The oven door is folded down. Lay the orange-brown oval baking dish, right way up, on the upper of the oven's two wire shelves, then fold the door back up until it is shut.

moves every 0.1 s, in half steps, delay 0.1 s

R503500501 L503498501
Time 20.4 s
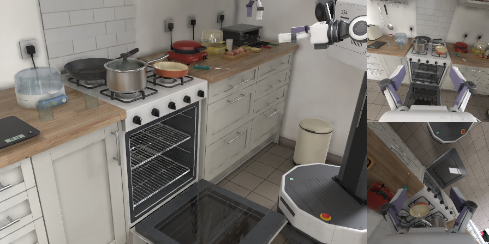C525 R580552642500600500522500403096e643453661 L580547515421519559559494581096e674478469

R497502497499500503500
R487506488496498506500
R470514475494496513500
R453524464492494520500
R439532454492492526500
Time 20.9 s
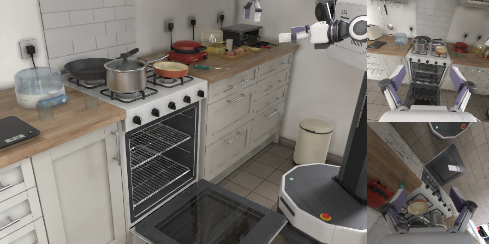C525 R575555637493600497525499403096e640454656 L580546516421519559559494581096e674478469

R427536450492490531460
R419538453491490535460
R416540460495492538460
R414544469497492539460
R415548475499490539473
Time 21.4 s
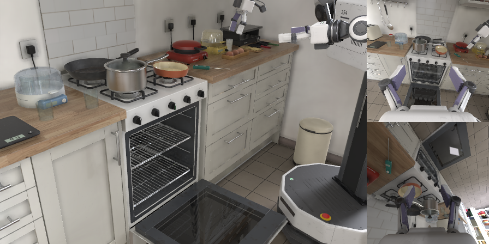C525 R555565626466594492532503405046e629459643 L580547515421519559559494581096e674478469

R414550480499490539500
R415552484499492539500
R422548485501494538500
R429542487503496537500
R435534491505500538500
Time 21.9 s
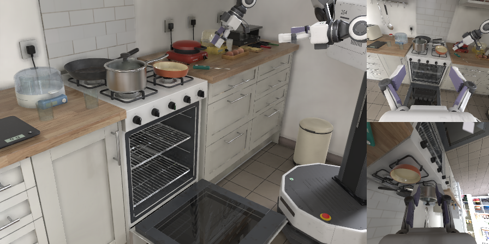C525 R534577621440579490535515408036e613470637 L580547515421519559559494581096e674478469

R440530494505502538500
R437532495507504536500
R429542498510504533500
R426550501509504526500
R432552505507502519500
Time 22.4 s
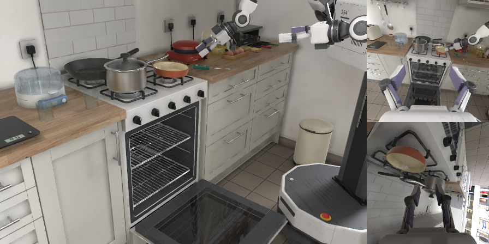C525 R519586620422562495528529408036e603482631 L580547515421519559559494581096e674478469

R447542506503502509500 L501498504
R464528507
R482516504
R495506504501500502500
hold
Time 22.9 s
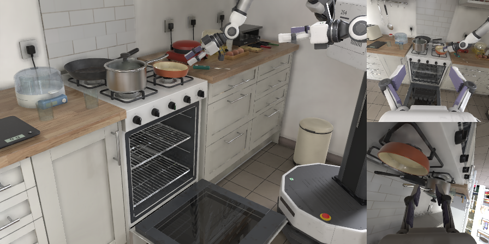C525 R509594621418557498525533409036e593495631 L580547516421519559559494581096e674478469

hold
hold
hold
hold
R503496503
hold
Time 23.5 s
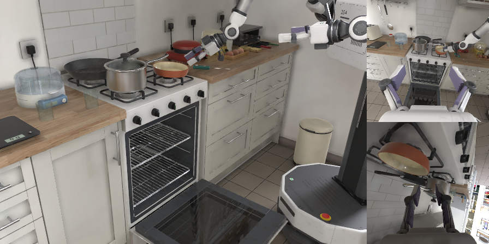C525 R509594621418557498525533409036e593495631 L580547515421519559559494581096e674478469

hold
hold
R492508503499500503500
R482518502498500505500
R469532503498498505500
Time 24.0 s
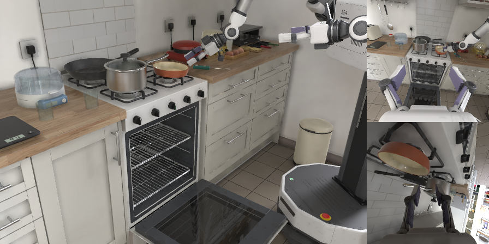C525 R507596621417556498525533409036e591497631 L580547515421519559559494581096e674478469

R461540503498496507500
R462542505498496507500
R468540505498498507500
R475536507
R481530507
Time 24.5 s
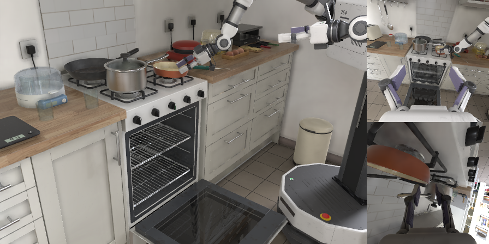C525 R499605621415552495525533409036e586508633 L580547516421519559559494581096e674478469

R488524507
R492518507
R498512505
hold
hold
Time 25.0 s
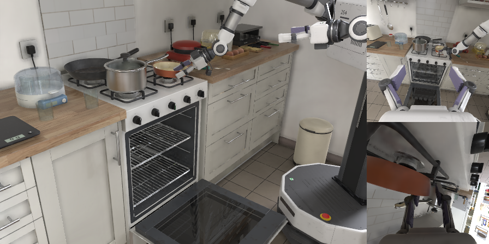C525 R496610623415552495525533409036e583515635 L580547516421519559559494581096e674478469

R503498501498500501464
hold
R501498502500500500500
hold
hold
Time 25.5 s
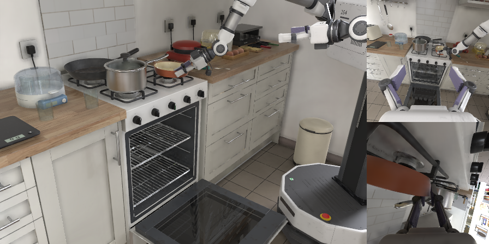C525 R496610622415552495525532408010e583515635 L580547515421519559559494581096e674478469

hold
hold
hold
R503486501
R504474501
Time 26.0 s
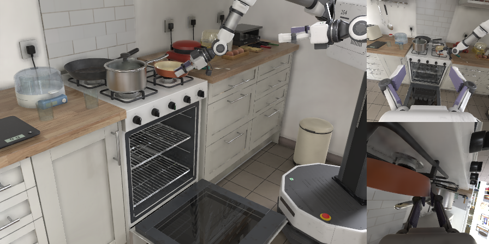C525 R496610622415552494525530408010e583515635 L580547516421519559559494581096e674478469

R514466497505496502500
R530464494506490506500
R555472487505482507500
R570482481504478505500
R585490476506472504500
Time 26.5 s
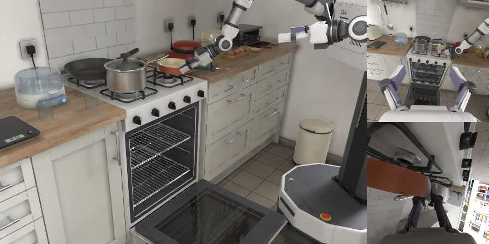C525 R505605620416552485535530411010e586506636 L580547516421519559559494581096e675478469

R596494472506468504500
R604492469506466504500
R604492471504466505500
R604492469504466505500
R602494470504466505500
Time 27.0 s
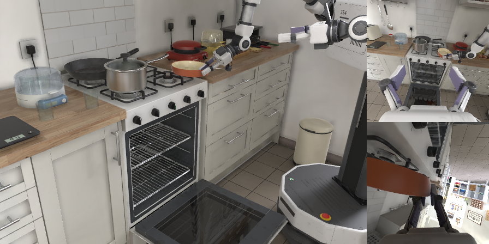C525 R530605612424552462558530424010e588500637 L580547516421519559559494581096e675478469

R602494470504466505500
R604494471504464505500
R606494470502464506500
R602494472502466506500
R592494473502470506500
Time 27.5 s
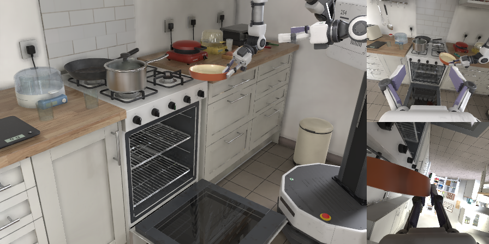C525 R555605604438552441578530445010e590498637 L580547516421519559559494581096e674478469

R577494479502476506500
R557492486503482508500
R538494493503488508500
R518494498501492508500
hold
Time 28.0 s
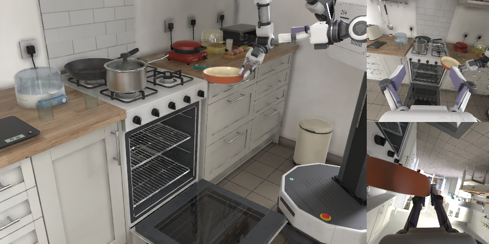C525 R567605600447553433585530457010e590499634 L580547515421519559559494581096e674478469

hold
hold
R503496501503500509500 L504500501
R503502501e502510493 L504506501e492508503
R503510501502500510500e501518496 L503516501e491518505
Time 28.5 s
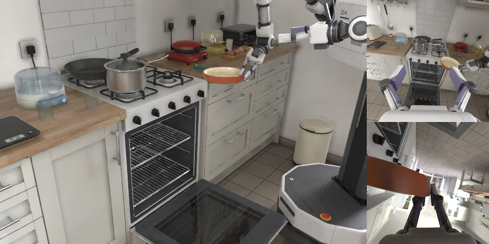C525 R567606600447552433585531457010e590499634 L580547515421519559559494581096e674479469

R503518503e502524499 L503522503e491524505
R503522503e502528499 L503528503e493530505
R503530503e502534499 L505534502e492536503
R503538501e501542497 L503542501e491544503
R501544502e499548498 L503546501e491546503
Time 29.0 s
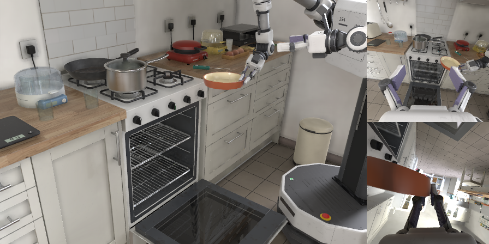C525 R567614600447552433585532457010e590508634 L580556516421519559559494581096e674487469

R501550502e497554497 L503554501e488552502
R501554504e495560498 L503560503e485554499
R503550503e497556497 L503554503e485552501
R503544503e501548497 L503546501e492548503
R503540501503500508500e501546497 L504544501e494548502
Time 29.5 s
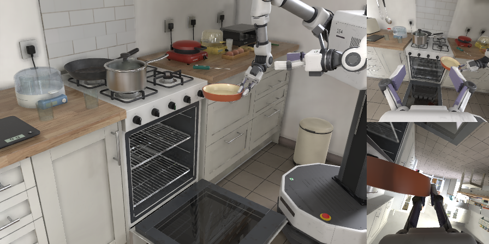C525 R567628600447552433585532457010e589522634 L580570516421519559559494581096e673500469

R503540501e501546497 L504544501e492548503
R503540501e501546497 L503544501e491546503
R503542503e500546500 L503544501e491546503
R503540503e500544500 L503544503e492546503
R501538502e500544500 L503544503e492546503
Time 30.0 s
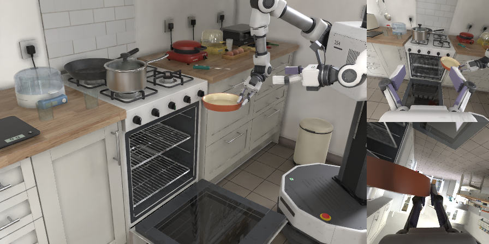C525 R567639600447552433585532458010e589532634 L580580515421519559559494581096e673510469

R501540502e499546498 L503546503e491546503
R503540501e499546498 L503544501e492546503
R503542501e499548498 L503544501e492546503
R503540501e502546499 L503542501e494546502
R501542502e500548500 L504546501e494548502
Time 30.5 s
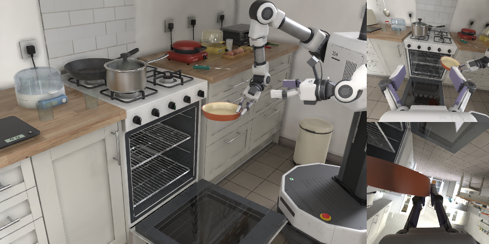C525 R567652600447552433585532458010e589546634 L580593516421519559559494581096e673524469

R501538504e500544500 L503544501e494546502
R503542503e500548500 L503546501e492548503
R503542501e499550498 L503548501e491548503
R503542501e499546498 L503544501e492546503
R501536502e502542499 L503540501e495544504
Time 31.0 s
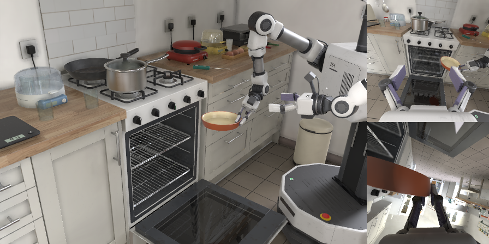C525 R567664600447552433585532458010e589558634 L580605515421519559559494581096e673536469

R501538502e502544499 L503542503e495546504
R501540502e502546499 L503546503e492548503
R503542501e499548498 L503546501e492548503
R503542501e499548498 L503546501e494548502
R503544501e499550498 L503546501e492548501
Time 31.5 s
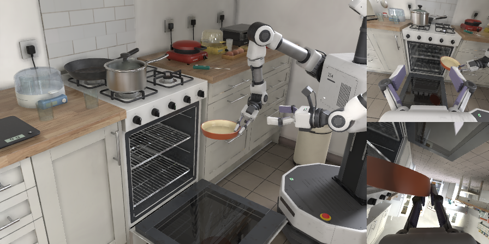C525 R567676600447552433585532458010e589569634 L580617516421519559559494581096e673548469

R501542502e500548500 L503546501e494548502
R501542502e500548500 L503546501e494548502
R501540502e500546500 L503544501e494548502
R503542501e499548498 L503546501e492548501
R503540501e499546498 L503546501e492548503
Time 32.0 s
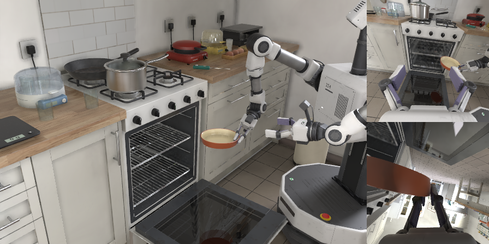C525 R567688600447552433585532458010e589582634 L580629516421519559559494581096e673560469

R503542501e499548498 L503546501e492548503
R501540502e500546500 L503544501e494546502
R501540502e500546500 L503544501e494546502
R501536502e502542499 L503540501e497544503
R503532501e504538501 L503536501e499542504
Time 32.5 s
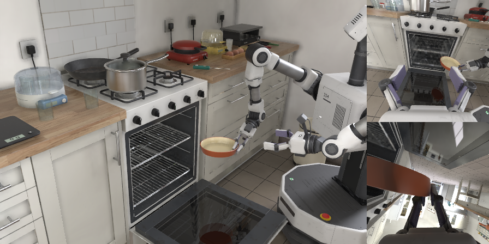C525 R567700600447552433585532458010e589593634 L580641516421519559559494581096e673572469

R503524501e506530500 L503528501e501536504
R501516502e504522501 L503520501e499526503
R501508502e499520496 L503514501e494516502
R501502502
R503498501501500508500
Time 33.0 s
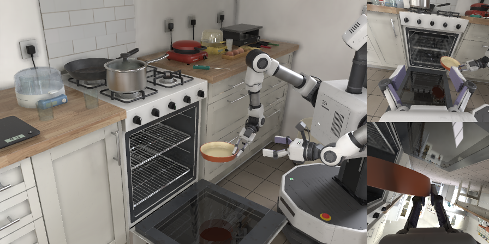C525 R567705600447552433585532457010e590598634 L580646516421519559559494581096e674577469

hold
hold
hold
R489488500503504508500
R476480498501508508500
R460466495501510508500
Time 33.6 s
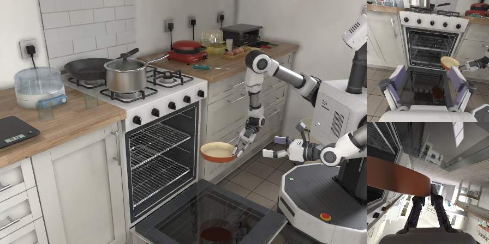C525 R567705600446552434584532457010e590598633 L580646516421519559559494581096e674578469

R447456494501514508500
R433446490501518508500
R424442489501522508500
R416442492501522508500
R414446497502522510500
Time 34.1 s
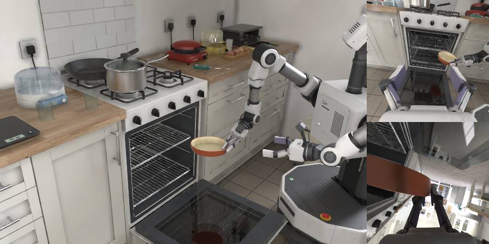C525 R550694597436551443576532443010e599588626 L580646516421519559559494581096e674578469

R412454504502522510500
R412464510503522508500
R413476519503522508500
R416484526503522508500
R417492530503520508500
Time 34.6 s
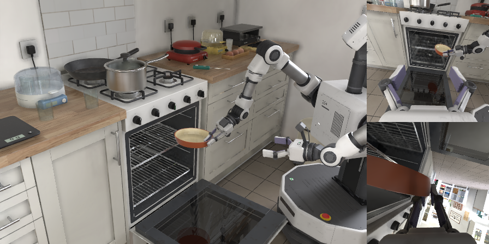C525 R530687599427551455565533431010e600586627 L580646516421519559559494581096e674578469

R418496532503518508500
R419500534503518508500
R419500535505520507500
R421498535505520507500
R422496532505520507500
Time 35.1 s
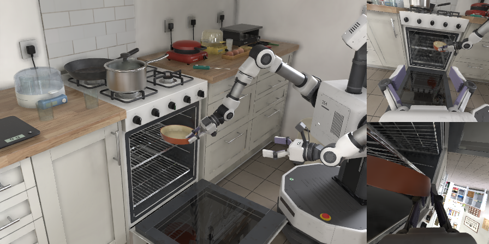C525 R507688607419550468551533421010e592595634 L580646516421519559559494581096e674578469

R420498533505518507500
R422498532504518505500
R429498532504516505500
R440496528505516507500
R458500519
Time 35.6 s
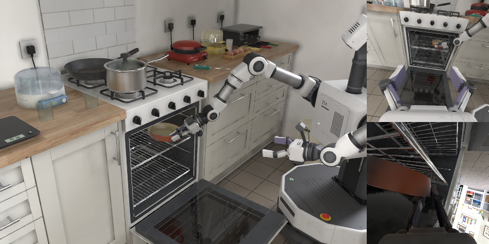C525 R489690614416550480540532414010e587603637 L580646516421519559559494581096e674578469

R476502511506506506500
R491502505
hold
hold
hold
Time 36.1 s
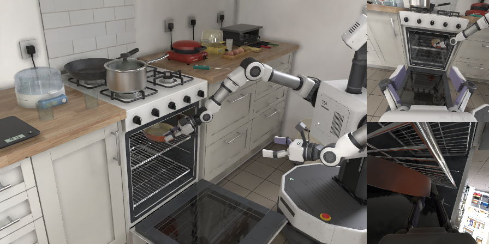C525 R483692617415550484535532412010e584609637 L580646516421519559559494581096e674578469

R501492502508500504500
hold
R503494501
R505500502
R503502503
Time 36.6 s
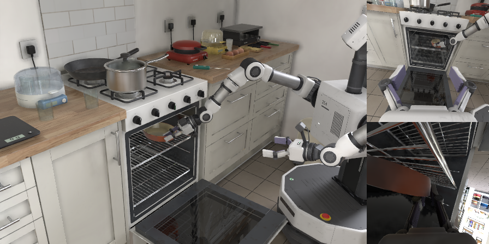C525 R483692617415550485535533412010e584609637 L580646516421519559559494581096e674578469

R503502501
R503502501
R503502501
R503502503
R503500501506500504500
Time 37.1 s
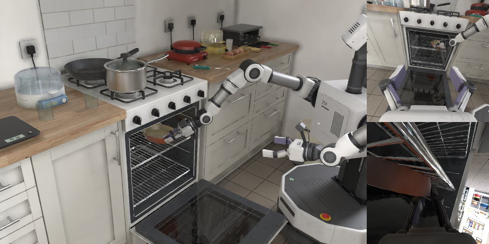C525 R483695617415550485535533412010e584611637 L580646516421519559559494581096e674578469

R503492501506500504500
R503492501
hold
hold
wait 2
R501496502500500500517
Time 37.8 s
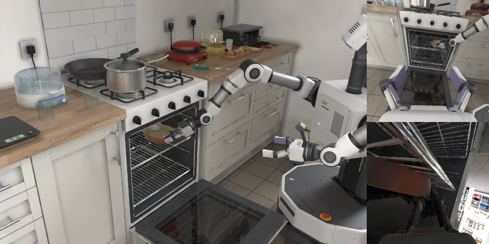C525 R483695617415550485535533412010e584611637 L580646516421519559559494581096e674578469

hold
R503502503501500497500
hold
hold
R506492500
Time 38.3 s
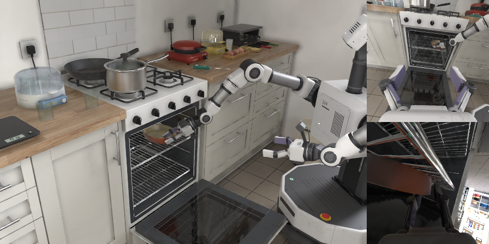C525 R483694617415551485535533412027e583611637 L580646516421519559559494581096e674578469

R512482498
R520470497
R528466496
R538470495
R550480492
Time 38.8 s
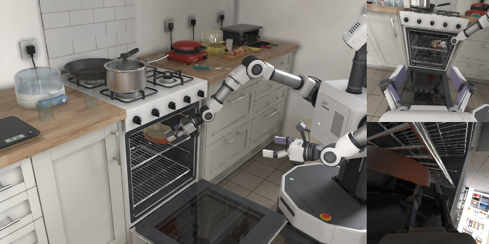C525 R487689616415551485535533412028e587603636 L580646516421519559559494581096e674578469

R567492491
R581496488
R584498487
R576498487
R561500491500500500500
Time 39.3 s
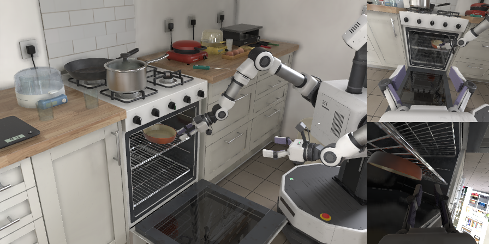C525 R503687613415550485535533412028e593594632 L580646516421519559559494581096e674578469

R543500495
R523498498
hold
R503500501
hold
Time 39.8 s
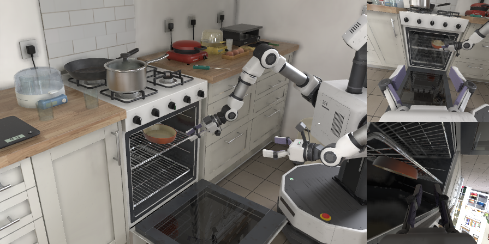C525 R512687612415550485535533412028e596591628 L580646516421519559559494581096e674578469

hold
R509512501499498498500
R522526501499496496500
R537546504500492494500
R550560503499488492500
R565576502495484487500
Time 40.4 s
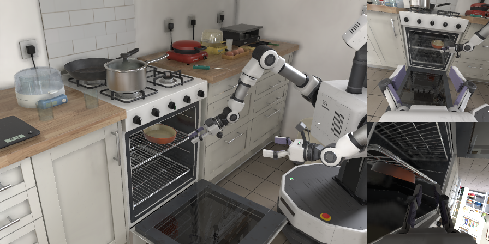C525 R516692612417552483538532413028e595592628 L580646515421519559559494581096e674578469

R574582499495482485500
R580580497492482484500
R585580493491482482472
R588578490488482479500
R590576489488480479500
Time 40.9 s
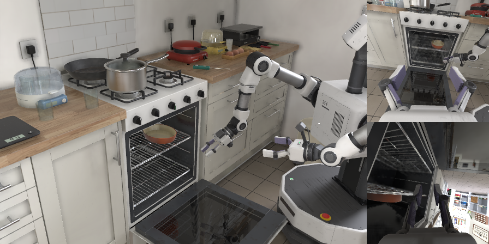C525 R534712611427561469554522419025e589601630 L580646516421519559559494581096e674578469

R590570489487480477500
R594570489487480477500
R594566489487480475500
R598566488487480475500
R596564489487480475500
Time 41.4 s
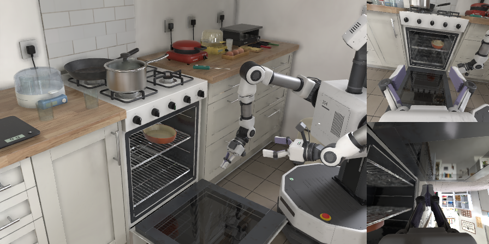C525 R559731608448570450570500428000e582617634 L580646516421519559559494581096e674578469

R598564490486480473500
R598564494488478472500
R597566497489478474500
R595568498489478476500
R590572497487478477500
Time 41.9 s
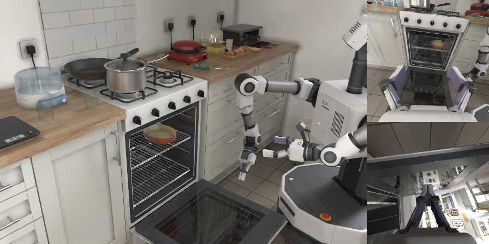C525 R584748606474572436579477442000e578635638 L580646516421519559559494581096e674578469

R581578494482476479500
R570586488475478484500
R549586482469482490500
R528582477464486496500
R509572471461490499500
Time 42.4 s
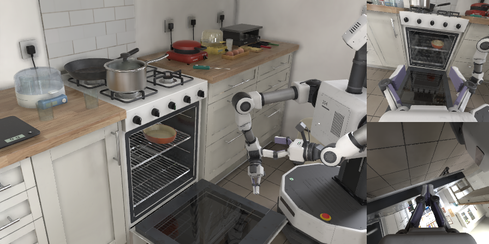C525 R600766603494562422582458461000e578658642 L580646516421519559559494581096e674578469

R497560469462492501500
R489544470461494503500
R487534469462494505500
R489522474468496505500
R491512480474496505500
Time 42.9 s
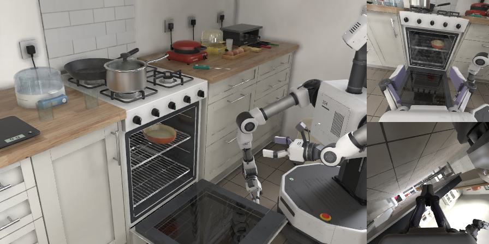C525 R600781595502531405585449485000e589688643 L580646516421519559559494581096e674578469

R493502488484498504500
hold
hold
hold
hold
hold
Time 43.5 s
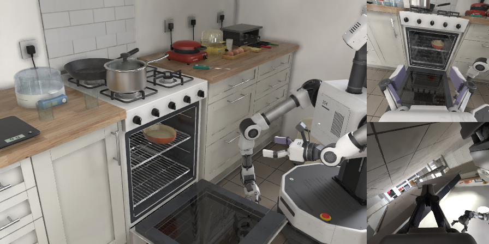C525 R599782593503522402586450491000e591692642 L580646516421519559559494581096e674578469

R497500499
hold
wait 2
R502498487
R502498470
R501498455
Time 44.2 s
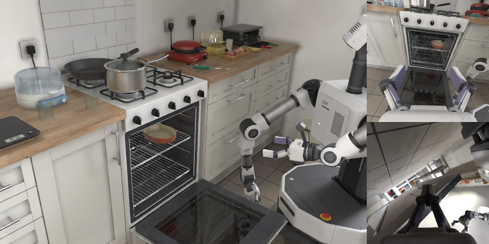C525 R599782591503522402586450491000e592692640 L580646516421519559559494581096e674578469

R501498449
R503496450
R503494454
R501480472498502501500
R502464487497502503500
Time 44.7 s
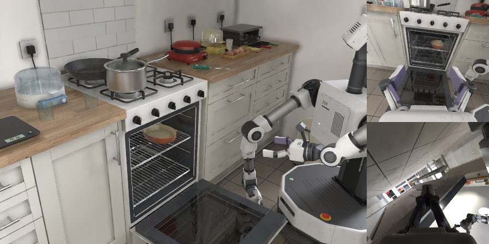C525 R599781579503522402586450491000e593691632 L580646516421519559559494581096e674578469

R499440498498502505500
R498412501496502508500
R494394502497506510500
R493388505498508511500
R488386507498512511500
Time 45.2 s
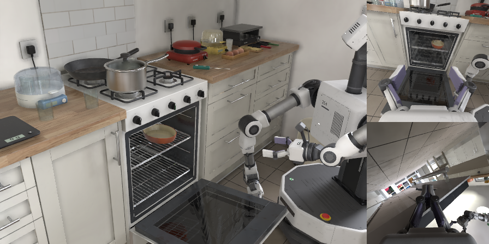C525 R598766580498520402588454489000e585675630 L580646516421519559559494581096e674578469

R482386509500514511500
R472388512502518512500
R467388514505520513500
R466388517507522512500
R461388521509524512500
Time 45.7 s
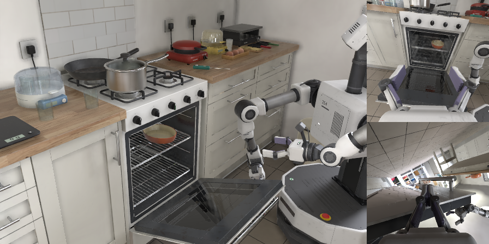C525 R594744583484521403589461477000e581658630 L580646516421519559559494581096e674578469

R456392524511526513500
R453396528513528512500
R446398532514532510500
R443400536516532509500
R438406539515532507500
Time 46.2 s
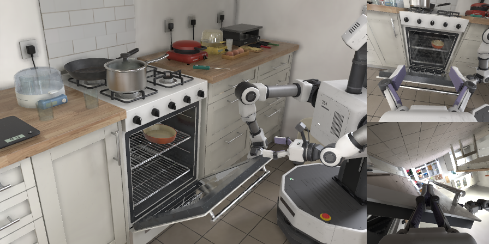C525 R583720590458527413582470451000e581629630 L580646516421519559559494581096e674577469

R434410541515534507500
R428412543517536505500
R426418544516534503500
R421424547516536503500
R418430551515536501500
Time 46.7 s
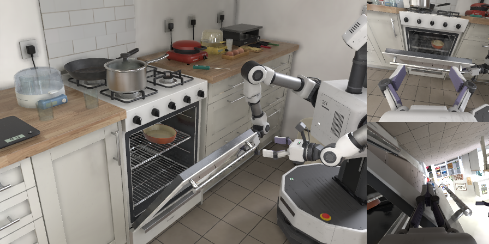C525 R567702600435535432565479427000e588604632 L580646516421519559559494581096e674578469

R413436548515536501500
R408440546515536499500
R408450550514536497500
R409456554512538498500
R413464553510538498500
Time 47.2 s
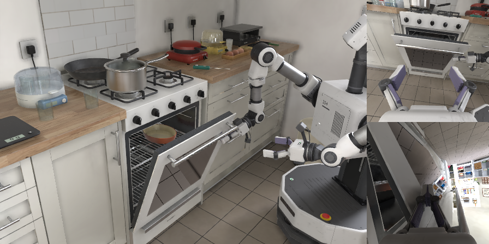C525 R548690612419542459540488409000e597587634 L580646515421519559559494581096e674578469

R417468547510538498500
R429478540508532499500
R444484533506526500500
R456490526506520500500
R465492521504516499500
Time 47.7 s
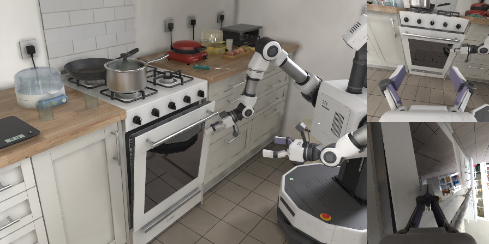C525 R530684622412546484515494401000e599584634 L580646516421519559559494581096e674578469

R474494516504514499500
R481496513502512499500
hold
R497498503
R501498502
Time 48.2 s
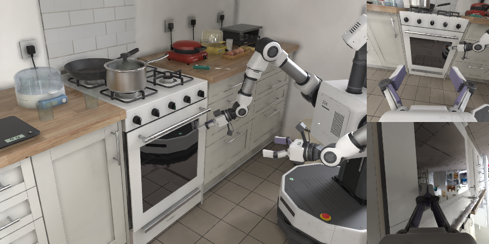C525 R525684625412547493506496400000e599584633 L580646516421519559559494581096e674578469

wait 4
R501498504
hold
hold
hold
R515492501
R530486495500498500500
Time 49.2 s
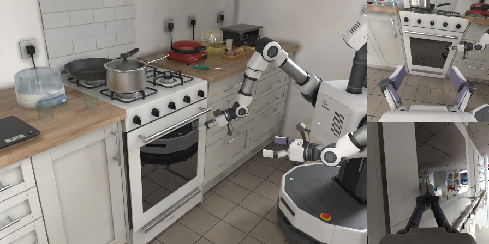C525 R525684625412547493506496400000e599584634 L580646516421519559559494581096e674578469

R541486483497494499500
R541492466492488496540
R530502449486480497540
R519510436483474495540
R509514443485478495540
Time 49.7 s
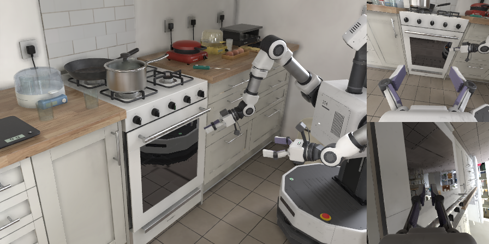C525 R533682617414547482515490402025e604581629 L580646516421519559559494581096e674578469

R507510459488482496540
R503506480493490498540
R502502495497496499532
R500498500
hold
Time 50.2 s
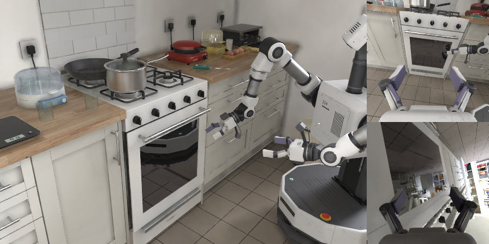C525 R534684610417548471524483404096e603583627 L580646516421519559559494581096e674578469

hold
hold
hold
hold
hold
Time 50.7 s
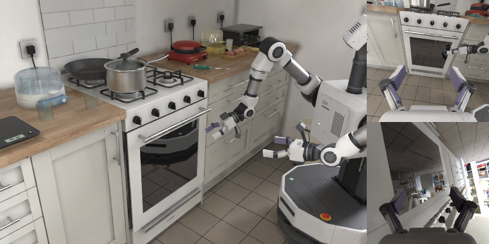C525 R534684610417548471524483404096e603583627 L580646516421519559559494581096e674578469

hold
hold
hold
hold
hold
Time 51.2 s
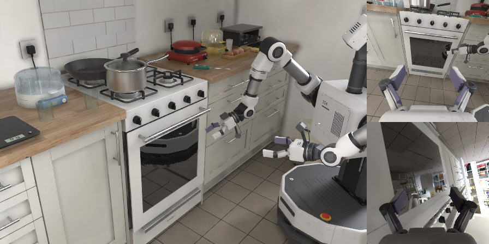C525 R534684610417548471524483404096e603583627 L580646516421519559559494581096e674578469

done
